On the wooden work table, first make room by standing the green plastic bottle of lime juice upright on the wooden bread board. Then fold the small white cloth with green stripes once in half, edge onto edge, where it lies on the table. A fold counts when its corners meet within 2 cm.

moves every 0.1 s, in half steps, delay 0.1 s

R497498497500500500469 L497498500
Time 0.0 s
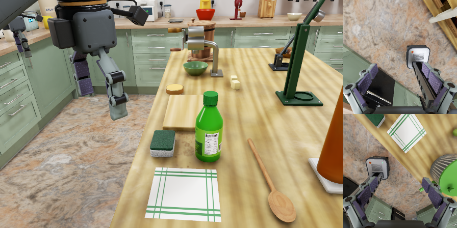C529 R469546342500600500565500424106e427524282 L350563496500600500565500424106e278481466

R507500504505500497500e506514505
R525504517512498492500e506516505
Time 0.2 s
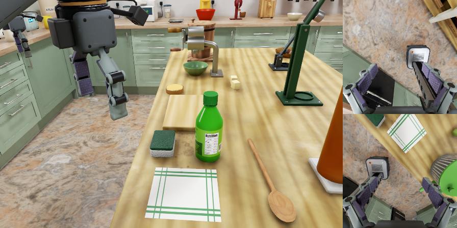C529 R469546342500600500564500424103e427525282 L350563496500600500564500424106e279481466

R548508530520496486500e523552520
R566508543527494481500e532572530
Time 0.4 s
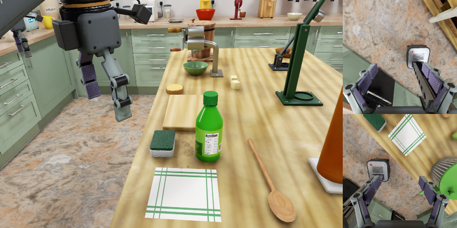C529 R473547345504600506565502424081e429528283 L350563496500600500564500424106e279480466

R578508557531494476500e539588544 L498500499
R584506565533492473500e535580551
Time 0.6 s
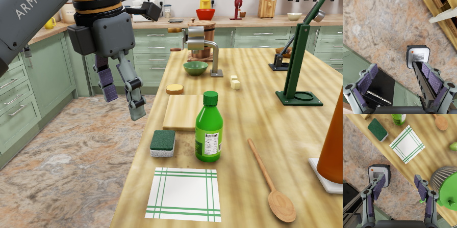C529 R478547348508599514567505426075e431532285 L350563496500600500564500424106e279480466

R588504573532492472500e534580561
R588500579533492471500e534574571
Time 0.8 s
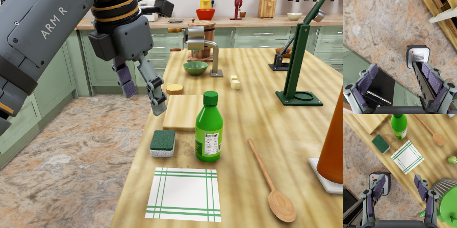C529 R489548356517595527570507429075e436543293 L350563496500600500564500424106e279481466

R589498587530494471500e535574585
R586500590529494472500
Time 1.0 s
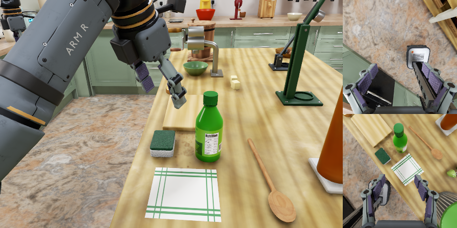C529 R497548364524590536572509431075e439550300 L350563496500600500564500424106e279481466

R582500595525492471500
R577504595521490473500
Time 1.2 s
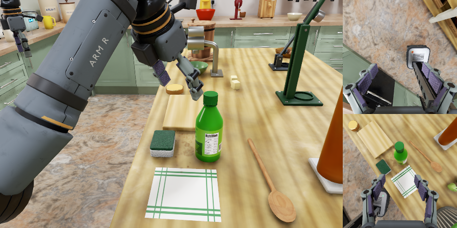C529 R503549370529586543574509433075e440553305 L350563496500600500564500424106e279480466

R566508591514488475500
R554512581510488479500
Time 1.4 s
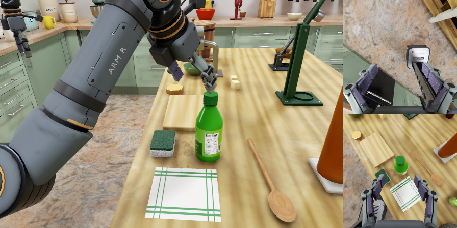C529 R512550381534580550577506437075e443559318 L350563496500600500564500424106e279480466

R541518562503490484500
R531522540499490489500
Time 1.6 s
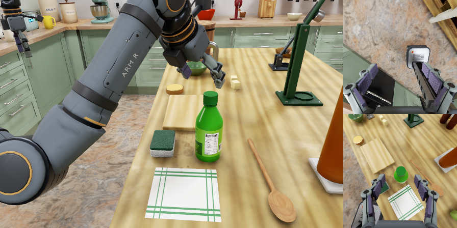C529 R516552388536577552580503440075e444561325 L350563496500600500564500424106e278481466

R520518520
R508510507498496496500
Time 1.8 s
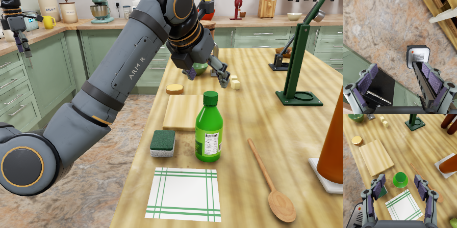C529 R519554390536577553582501442075e444562329 L350563496500600500564500424106e278481466

hold
hold
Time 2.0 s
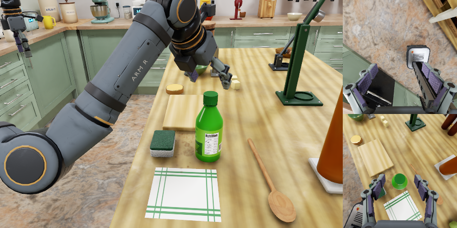C529 R519554390537577553582500443075e444562329 L350563496500600500564500424106e278481466

hold
hold
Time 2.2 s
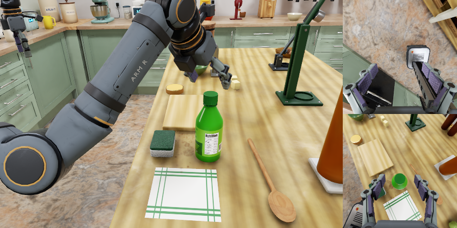C529 R519554390537577553582500443075e444562329 L350563496500600500564500424106e278481466

hold
hold
R497496497
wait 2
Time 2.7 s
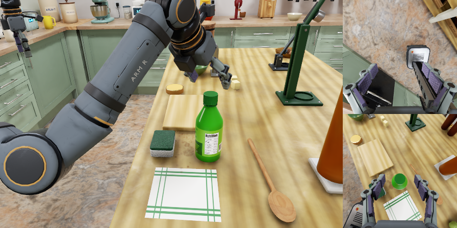C529 R519554390537577553582500443075e444562329 L350563496500600500564500424106e278481466

hold
R502516501500500500485
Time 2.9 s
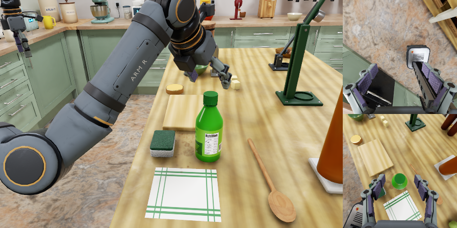C529 R519554390537577553582500443075e444562329 L350563496500600500564500424106e278481466

R503536505
R505554510
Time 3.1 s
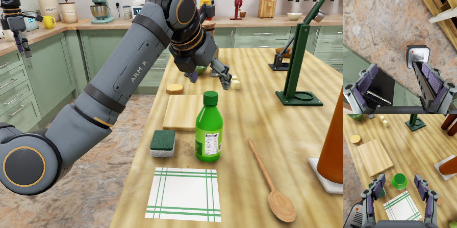C529 R519557391537577553582500443074e443563329 L350563496500600500564500424106e278481466

R505556510
R505548507
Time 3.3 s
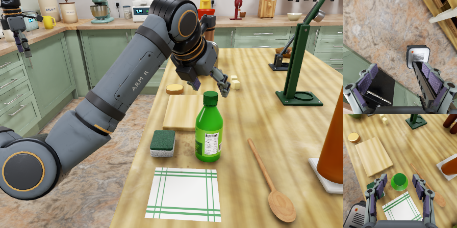C529 R520563392537577553582500443060e442566328 L350563496500600500564500424106e278481466

R503536505
R502520501
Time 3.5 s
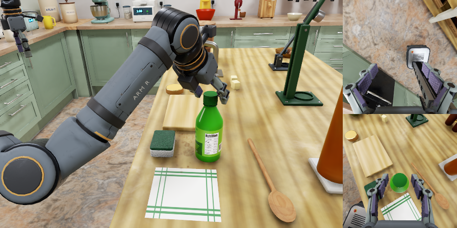C529 R521567392537577553582500443060e441567328 L350563496500600500564500424106e278481466

hold
hold
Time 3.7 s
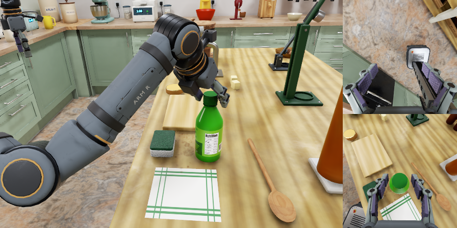C529 R521568393537577553582500443060e441568328 L350563496500600500564500424106e278481466

hold
R497498497500500500460
R497498500500500500460
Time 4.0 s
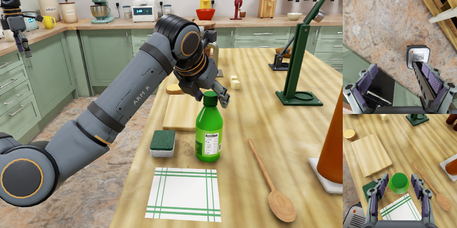C529 R521568393537577553582500443060e441568328 L350563496500600500564500424106e278481466

R497498500500500500460
R497498500500500500460
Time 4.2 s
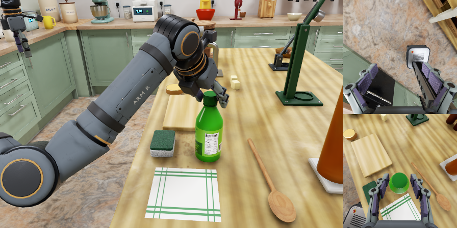C529 R521568393537577553582500443045e441568328 L350563496500600500564500424106e278481466

R497498497500500500460
R497498497500500500466
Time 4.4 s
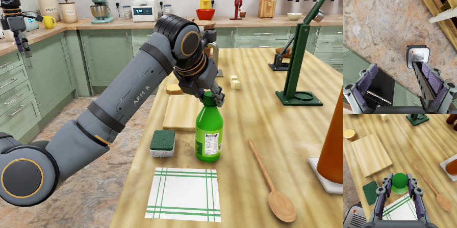C529 R521568393537577553582500443034e441568328 L350563496500600500564500424106e278481466

R498494499
R497476500500498500500
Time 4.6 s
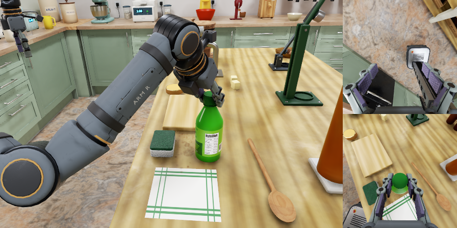C529 R521568393537577553582500443033e441568328 L350563496500600500564500424106e278481466

R496454507501496498500
R490434531501488498500
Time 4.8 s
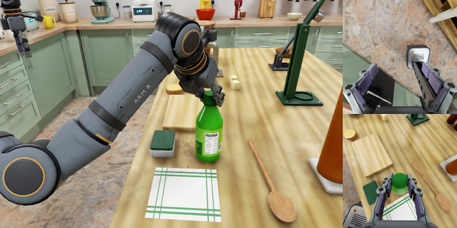C529 R521565393536577553583500444033e442567329 L351563496500600500564500424106e278481466

R482432558501480498500
R475448587501472498500
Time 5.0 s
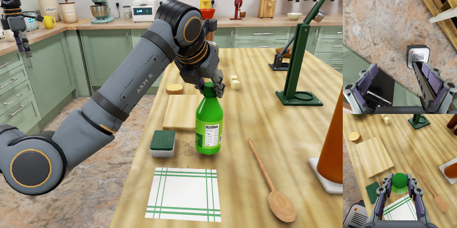C529 R520559398533577555586500449033e444564336 L351563495500600500564500424106e278481466

R475470605501470498500 L494500500
R473486614501470498500
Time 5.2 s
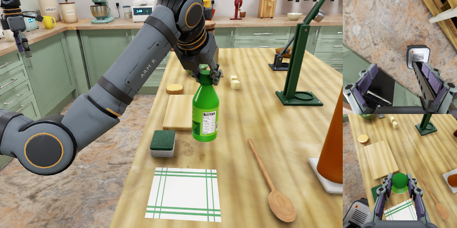C529 R518556404529577557589500455033e444562340 L350563496500600500564500424106e278481466

R473490614501470498500
R473492611501470498500
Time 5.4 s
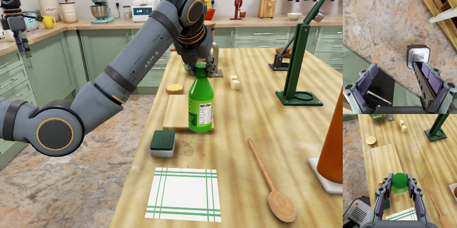C529 R516556418521577560594500466033e444558353 L351563496500600500564500424106e278481466

R473492608501472498500
R475492603501474498500
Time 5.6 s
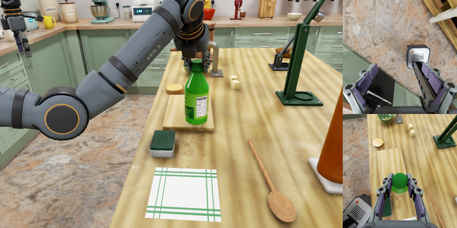C529 R514556429515577562597500476033e443554361 L351563496500600500564500424106e278481466

R477494594501476498500
R480504578501480498500
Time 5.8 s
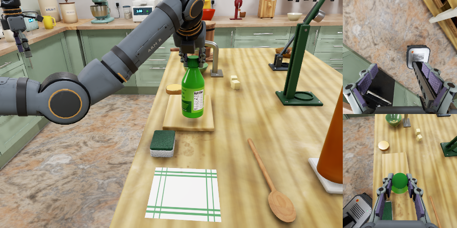C529 R512556438510577563599500484033e442549367 L350563496500600500564500424106e278481466

R483514559501484498500
R490524536501490498500
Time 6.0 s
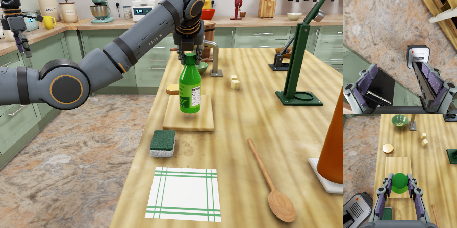C529 R510557445507577564599500490033e441545370 L350563496500600500564500424106e278481466

R494524516
R496518502
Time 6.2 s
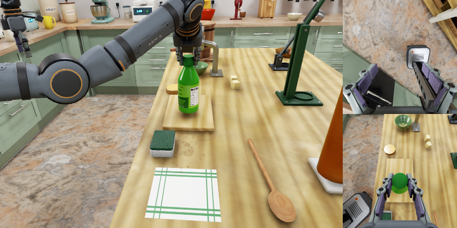C529 R510560447505577564600500492033e441545372 L350563496500600500564500424106e278481466

hold
hold
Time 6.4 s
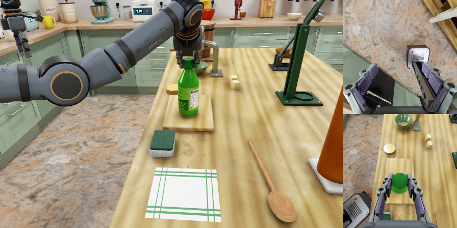C529 R510562447506577564600500492033e440546372 L350563496500600500564500424106e278481466

hold
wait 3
R497494495
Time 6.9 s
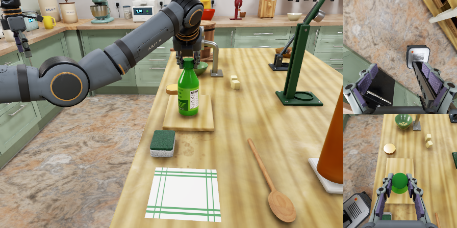C529 R510561447506577564600500491033e440546372 L350563496500600500564500424106e278481466

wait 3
R497496495
R497502495
R497506495
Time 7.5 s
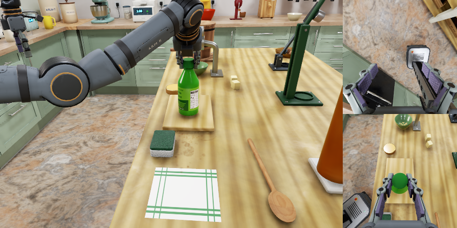C529 R510562447506577564600500491033e440546371 L350563496500600500564500424106e278481466

R495508496
R497508497
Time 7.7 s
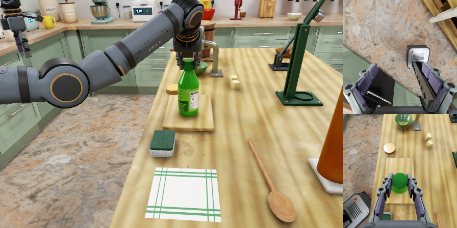C529 R510563447506577564600500491033e440547371 L350563496500600500564500424106e278481466

R497508497
R495494496
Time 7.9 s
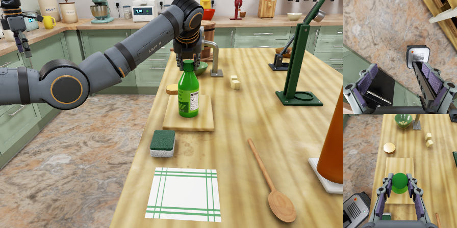C529 R510563447506577564600500491033e440547371 L350563496500600500564500424106e278481466

hold
hold
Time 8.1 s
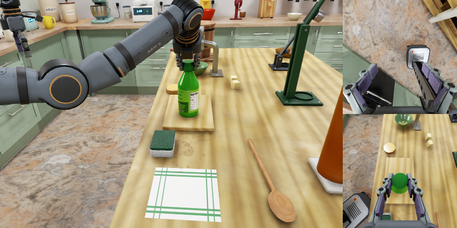C529 R509563447506577564600500491033e440547371 L350563496500600500564500424106e278481466

hold
hold
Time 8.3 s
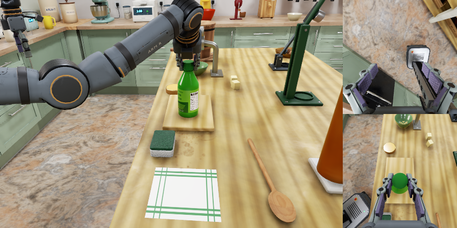C529 R510563447506577564600500491033e440547371 L350563496500600500564500424106e278481466

hold
R497498497500500500526
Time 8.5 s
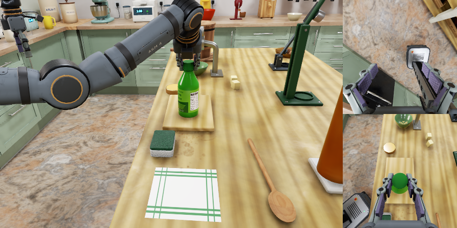C529 R510563447506577564600500491033e440547371 L350563496500600500564500424106e278481466

hold
hold
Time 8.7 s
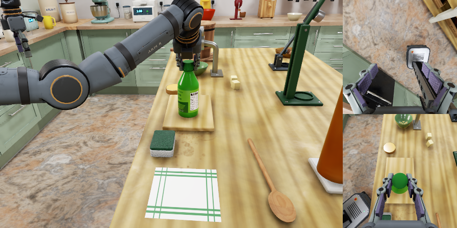C529 R510563447506577564600500491037e440547371 L350563496500600500564500424106e278481466

hold
hold
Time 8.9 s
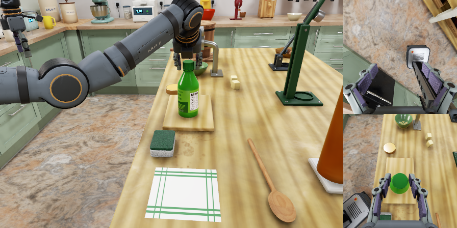C529 R510563447506577564600500491059e440547371 L350563496500600500564500424106e278481466

hold
hold
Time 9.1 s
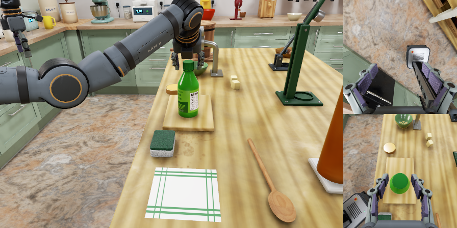C529 R510563447506577564600500491059e440547371 L350563496500600500564500424106e278481466

hold
R497492497 L497494497
R497480497e502478501 L497480497e508478499
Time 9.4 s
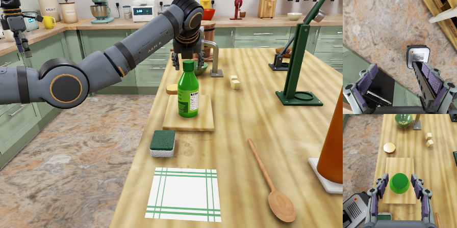C529 R510563447506577564600500491059e440547371 L350563496500600500564500424106e278481466

R497462497e500460500 L497462497e508460499
R498446496e502444501 L497446497e507446498
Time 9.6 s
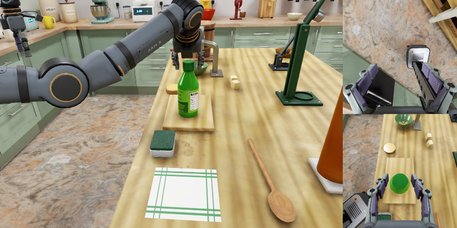C529 R510561447506577564600500491059e440544371 L350561496500600500564500424106e278478466

R497438495e502438501 L497438497e508442494
R498442496e502442501 L497442497e510444495
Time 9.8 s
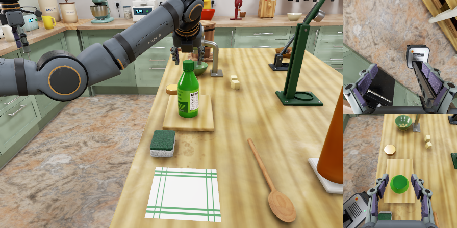C529 R510556447506577564600500491059e440539371 L350556496500600500564500424106e278473465

R497448497e502446501 L497450497e510448498
R498456499e500450500 L498458499e509452502
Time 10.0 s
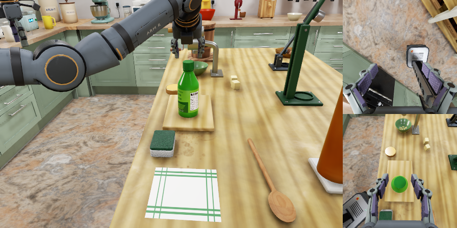C529 R509552447506577564600500491059e440536371 L350552496500600500564500424106e278470465

R498466499e500458500 L498468499e508456507
Le508472507
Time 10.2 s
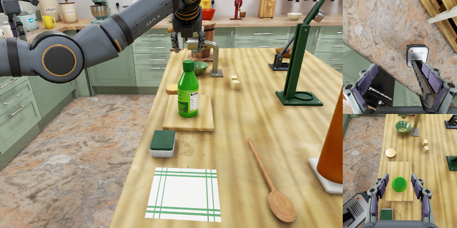C529 R510547447506577564600500491059e440530372 L350547496500600500564500424106e278464465

hold
L497498497
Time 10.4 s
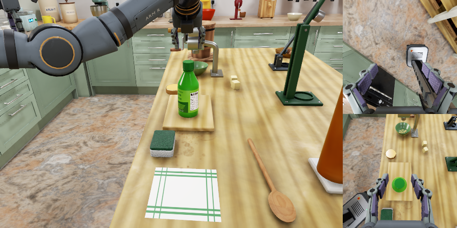C529 R510546447506577564600500491059e440529371 L350546496500600500565500424106e278463466

hold
hold
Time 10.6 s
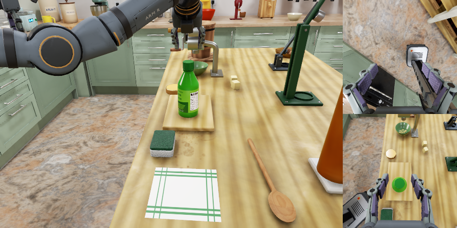C529 R510546447506577564600500491059e440529371 L350546496500600500564500424106e278463466

hold
R505516475497500500466
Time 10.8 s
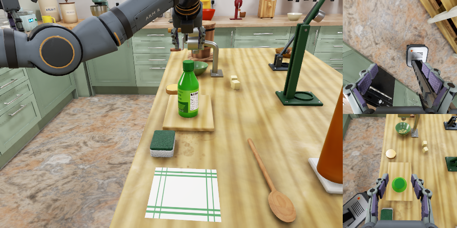C529 R510546447506577564600500491059e440529371 L350546496500600500564500424106e278464466

R516536453492502501500
R527560426484502500500
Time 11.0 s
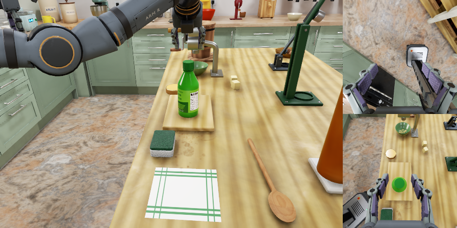C529 R510547445506578563600500491059e441531370 L350546496500600500564500424106e278464466

R531570408480502499500
R531578397477502499500
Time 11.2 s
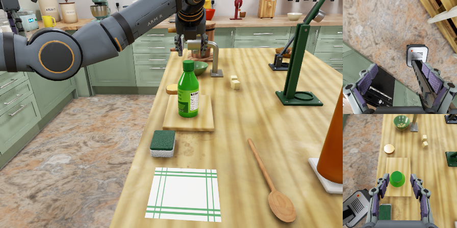C529 R513553438506581559600499491044e442533367 L350546496500600500564500424106e278464466

R528576394477502499500
R525574392476502500500
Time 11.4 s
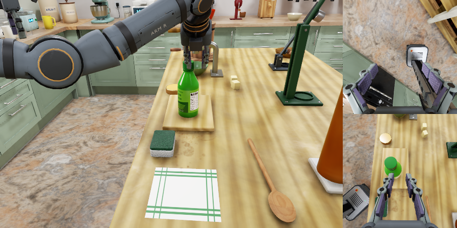C529 R516561429507585553599498490025e442536363 L350546496500600500564500424106e278464466

R522572389476502500500
R519570387475502502500
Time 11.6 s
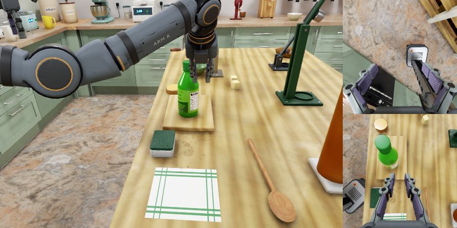C529 R519568419507588546599497490025e443538359 L350546496500600500564500424106e278464466

R515566384475502502500
R511562383475500502500
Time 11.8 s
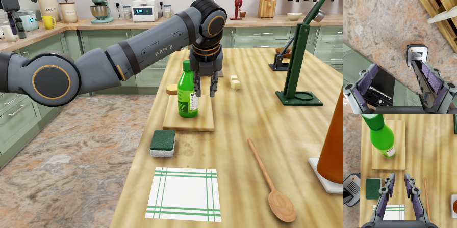C529 R521575409507592539599497489025e444541355 L350546496500600500564500424106e278464466

R508560380475500502500
R505556378475500502500
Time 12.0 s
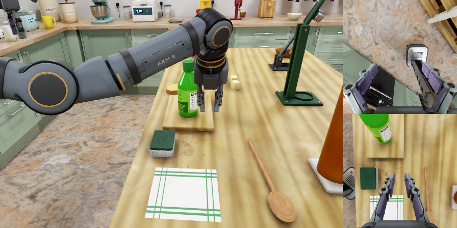C529 R522579401506594534599497489025e444542353 L350546496500600500564500424106e278464466

R501552377475500505500
R498548377474500506500
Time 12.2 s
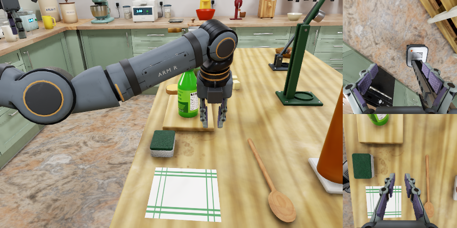C529 R523586387505597524599497490025e444545346 L350546496500600500564500424106e278464466

R497546378474500506500
R493542388475498505500
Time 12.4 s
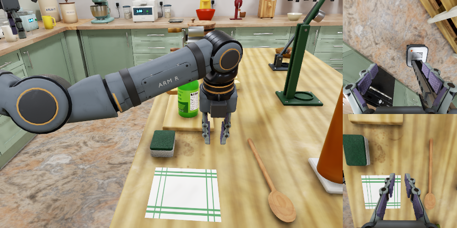C529 R523591375503599516599498490025e444546342 L350546496500600500564500424106e278463466

R491540403478498504500
R489536430483498504500
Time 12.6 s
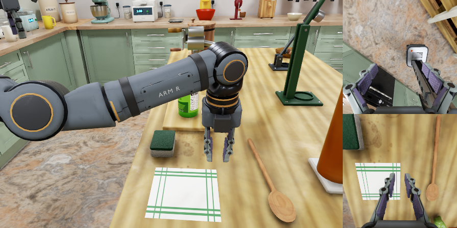C529 R523594367502599510600499490025e443546340 L350546496500600500564500424106e278463466

R489532454487500502500
R491520477492500501500
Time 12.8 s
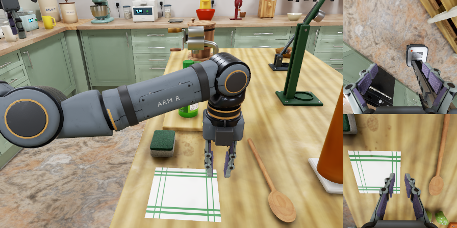C529 R522598359500600504600500491025e443548337 L350545495500600500564500424106e278463466

hold
hold
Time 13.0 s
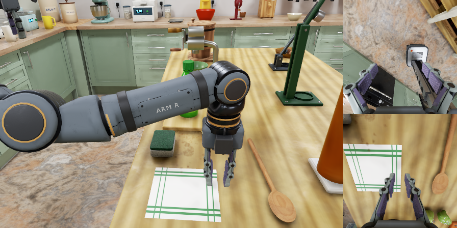C529 R522601357500600501600500491025e442549336 L350546496500600500564500424106e278463466

hold
hold
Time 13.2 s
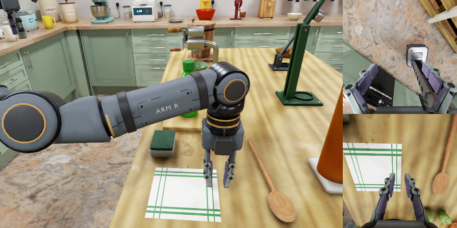C529 R522600357500600501600500491025e442549337 L350546496500600500564500424106e278463466

hold
R496498502
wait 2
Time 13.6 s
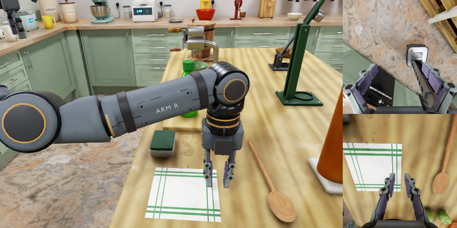C529 R521600357500600501600500491025e442549337 L350546496500600500564500424106e278463466

R497498500
hold
hold
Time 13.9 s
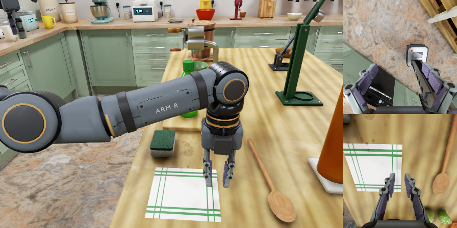C529 R521601357500600501600500491025e442549337 L350546496500600500564500424106e278463466

R498512499
R498524499
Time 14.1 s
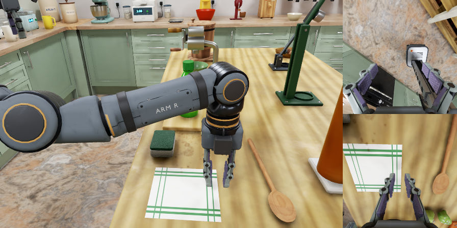C529 R522601357500600501600500491025e442549337 L350546496500600500564500424106e278463466

R497530500499500502500
R497526500
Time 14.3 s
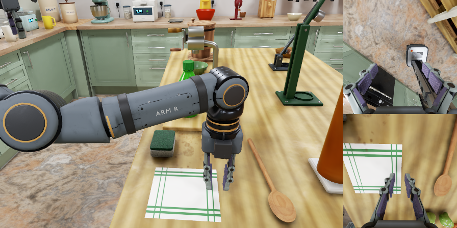C529 R522604357500600500600500491025e442549338 L350546496500600500564500424106e278463466

R497518500
R497512497
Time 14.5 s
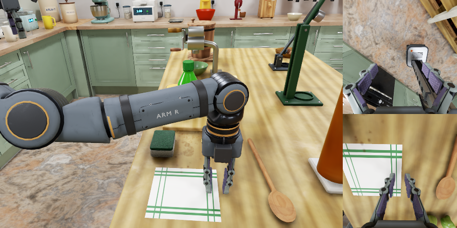C529 R522606357499600500600501491025e443548338 L350546496500600500564500424106e278463466

hold
hold
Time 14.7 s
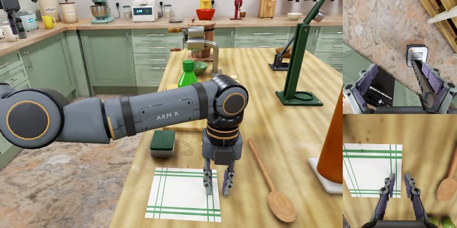C529 R522607357499600500600501491025e442548339 L350546496500600500564500424106e278463466

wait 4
R497500500
R497502500
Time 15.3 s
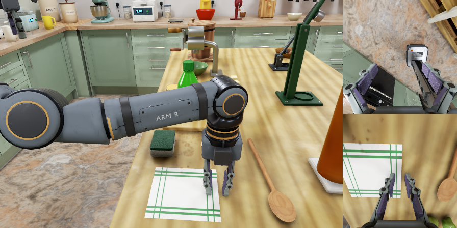C529 R522607357499600500600501491025e442549339 L350546496500600500564500424106e278463466

R497504500
hold
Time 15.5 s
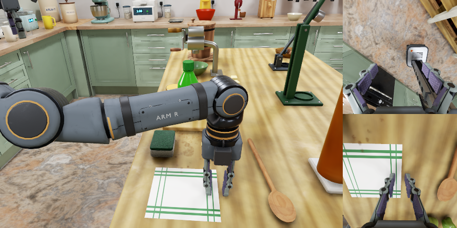C529 R522607357499600500600501491025e443548339 L350546496500600500564500424106e278463466

hold
hold
R498506499
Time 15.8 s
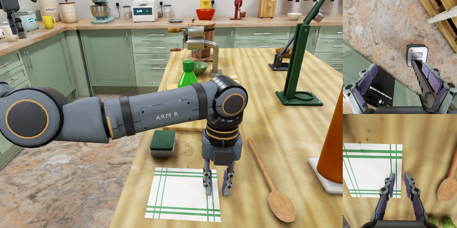C529 R522607357499600500600501491025e443548339 L350546496500600500564500424106e278463466

hold
hold
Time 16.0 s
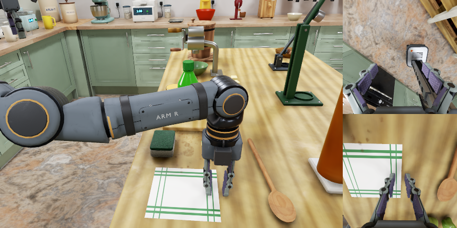C529 R522607357499600500600501491026e443548339 L350546496500600500564500424106e278463466

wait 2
R496506499500500500474
hold
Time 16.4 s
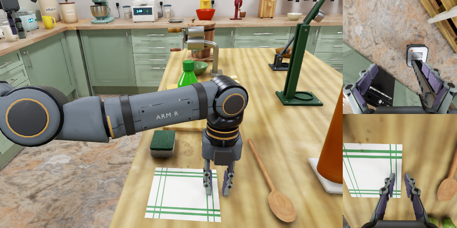C529 R522607357499600500600501491025e443548339 L350546496500600500564500424106e278463466

hold
R498504499
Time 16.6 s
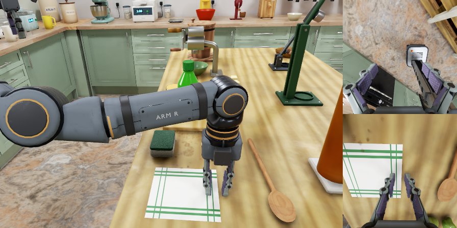C529 R521607357499600500600501491021e443548339 L350546496500600500564500424106e278463466

R501504498500500497500
hold
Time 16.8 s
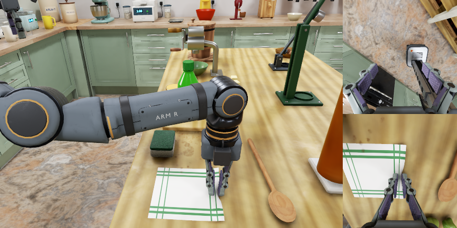C529 R521608357499600500600501491002e443548339 L350546496500600500564500424106e278463466

R498504499
hold
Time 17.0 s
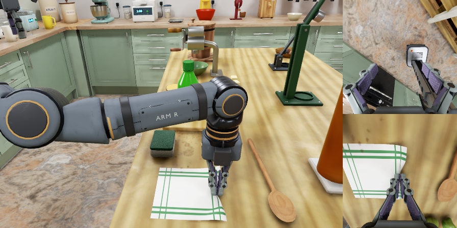C529 R522608357500600500600500491001e442549339 L350546496500600500564500424106e278463466

R497506497
hold
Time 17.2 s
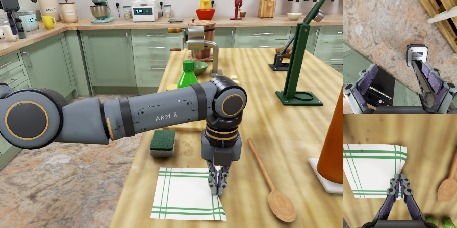C529 R521608357500600500600500491001e442549339 L350546496500600500564500424106e278463466

hold
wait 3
R494480498500500494500
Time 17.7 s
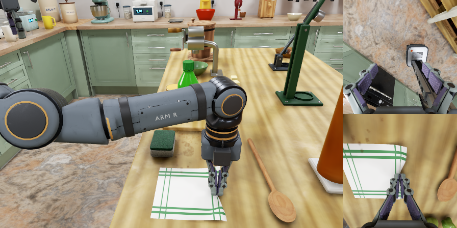C529 R522608357500600500600500491001e442549339 L350546496500600500564500424106e278463466

R486460498499500486500
R472440499498500477500
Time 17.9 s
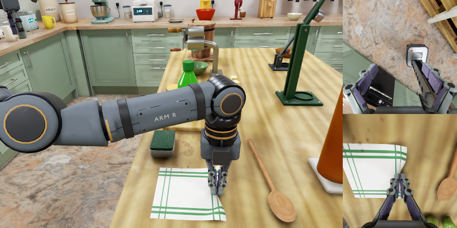C529 R521605357504600499600496491001e440553335 L351546496500600500564500424106e278463466

R453434502498500475500
R436440503499500473500
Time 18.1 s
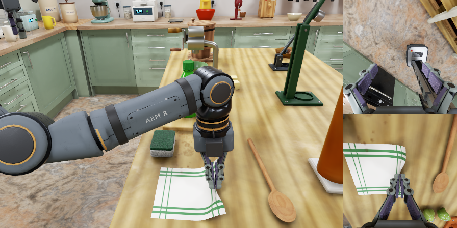C529 R518599357513599498599487491001e436558328 L351545496500600500564500424106e278463466

R427452505498500475500
R420472507498500475500
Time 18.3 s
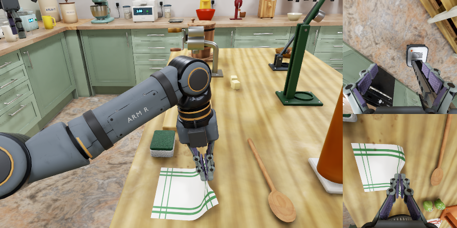C529 R513595358520598498598480491001e434560323 L350545496500600500564500424106e278463466

R417490508498500475500
R417510508500500476500
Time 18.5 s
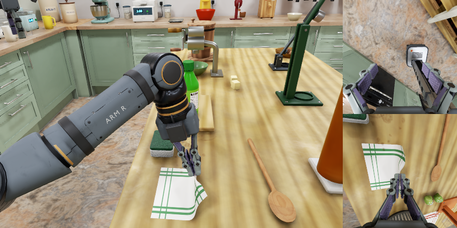C529 R506593358528596497595471491001e429562314 L350546496500600500564500424106e278463466

R421526506500500476500
R432540505498498475500
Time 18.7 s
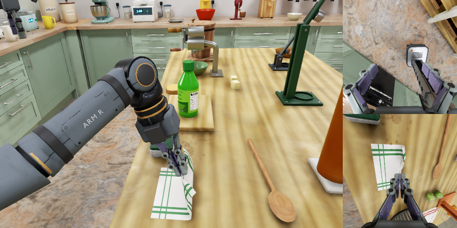C529 R497595359538592496592462492001e422562302 L350546496500600500564500424106e278463466

R444550504498498475500
R463550503500500482500
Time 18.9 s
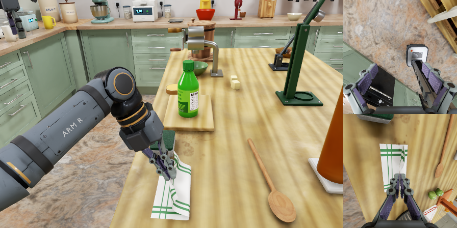C529 R492598360544590496589456493001e420563300 L350546496500600500564500424106e278463466

R479542500
R492526501
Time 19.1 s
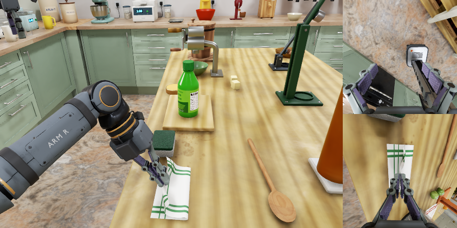C529 R489604360549587496586450492001e413567298 L350546496500600500564500424106e279463466

hold
hold
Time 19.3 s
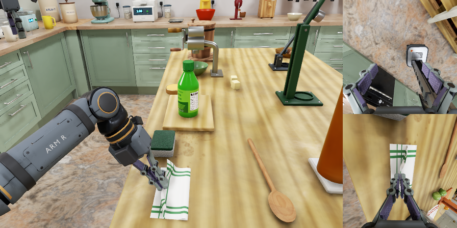C529 R489606360549587496587450492001e412568298 L350546496500600500564500424106e279463466

hold
hold
hold
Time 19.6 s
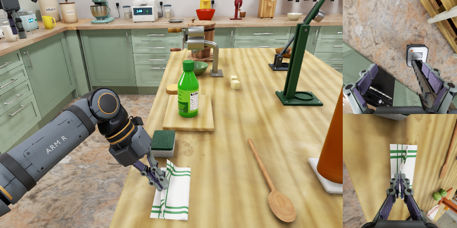C529 R489606360549587496587451492001e412568298 L350546496500600500564500424106e278463466

hold
R498498499500500500522
hold
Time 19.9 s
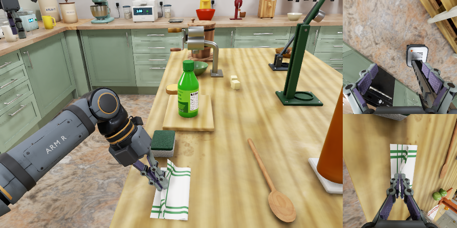C529 R489606360549587496587451492001e412568298 L350546496500600500564500424106e278463466

hold
hold
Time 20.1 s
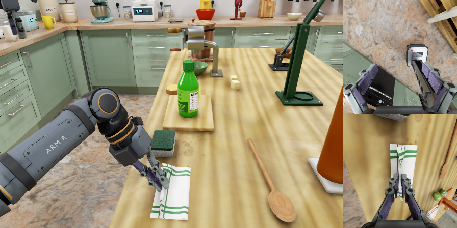C529 R489606360549587496587451492017e412568298 L350546496500600500564500424106e278463466

hold
hold
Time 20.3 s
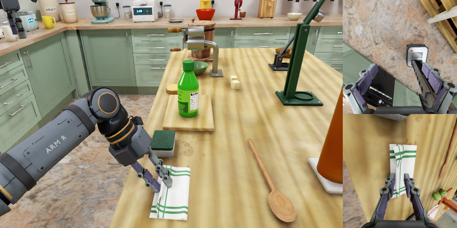C529 R489606360549587496587451492023e412568298 L350546496500600500564500424106e278463466

R497498497
R490482497498500499500
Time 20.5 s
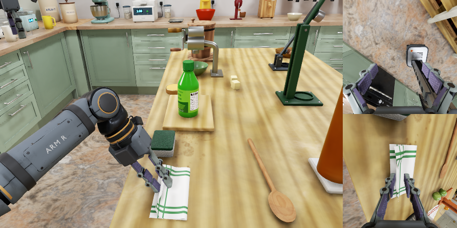C529 R489606360549587496587451492023e412568298 L350546496500600500564500424106e278463466

R478462492
R464442480493504499500
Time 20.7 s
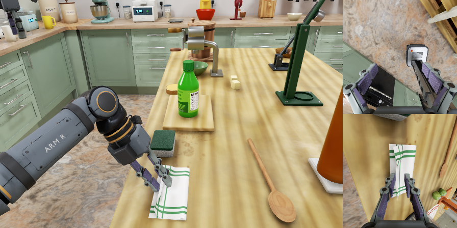C529 R487603360550587495586450492024e413565296 L350546496500600500564500424106e278463466

R455430464486508501500
R453430457482510503500
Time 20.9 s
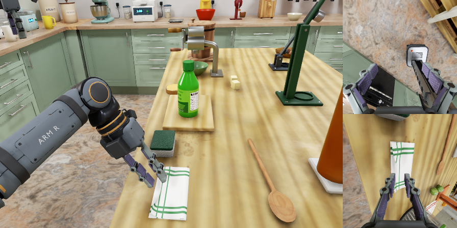C529 R483597357550586491586450492024e416559292 L350546496500600500564500424106e278463466

R457436455482510503500
R466450463485510503500
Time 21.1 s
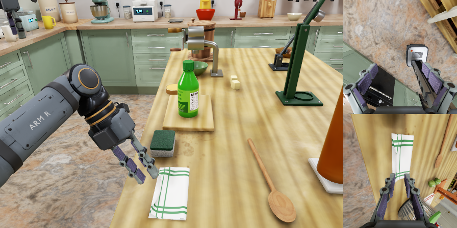C529 R479591353549586485586450493024e419552288 L350546496500600500564500424106e278463466

R474460469487508502500
R483476480
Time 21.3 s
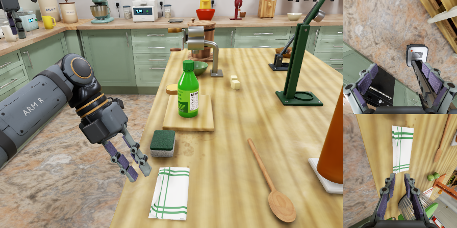C529 R477587351548585480586450493024e422546286 L350546496500600500564500424106e279463466

R490486487
hold
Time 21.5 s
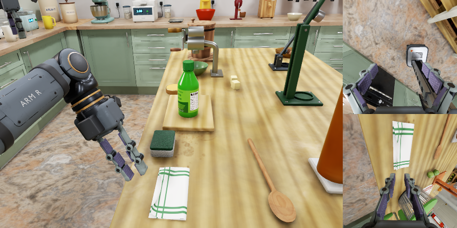C529 R476586350548585479586450493024e423543285 L350546496500600500564500424106e279463466

hold
R498498499
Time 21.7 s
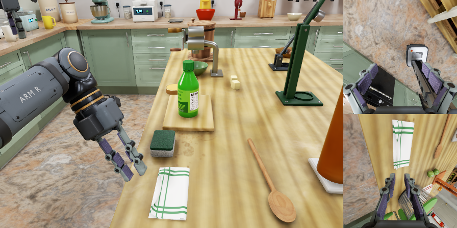C529 R476586349547585479586450492024e424539284 L350546496500600500564500424106e279463466

hold
hold
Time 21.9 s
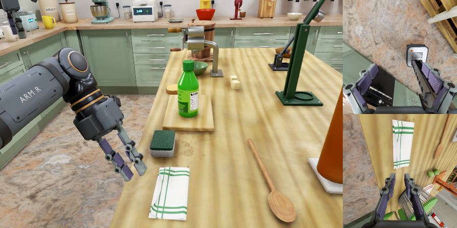C529 R476586350547585479586450493024e423540285 L350546496500600500564500424106e279463466

hold
hold
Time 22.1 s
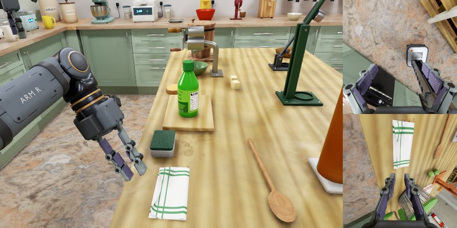C529 R476586350547585479586450493024e423540285 L350546496500600500564500424106e279463466

hold
hold
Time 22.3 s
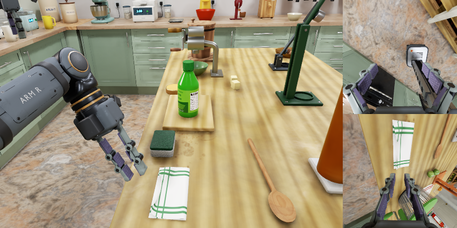C529 R476586350547585479586450493024e423540285 L350546496500600500564500424106e279463466

hold
hold
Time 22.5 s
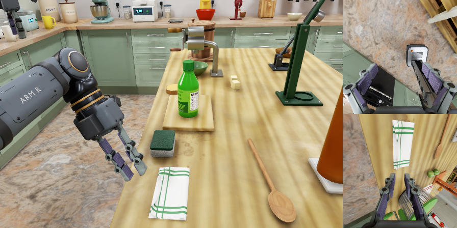C529 R476586350547585479586450493024e423540285 L350546496500600500564500424106e279463466

hold
hold
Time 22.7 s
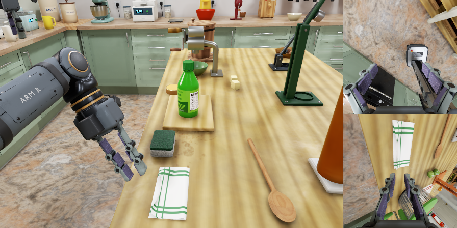C529 R476586350547585479586450493024e423540285 L350546496500600500564500424106e279463466

done
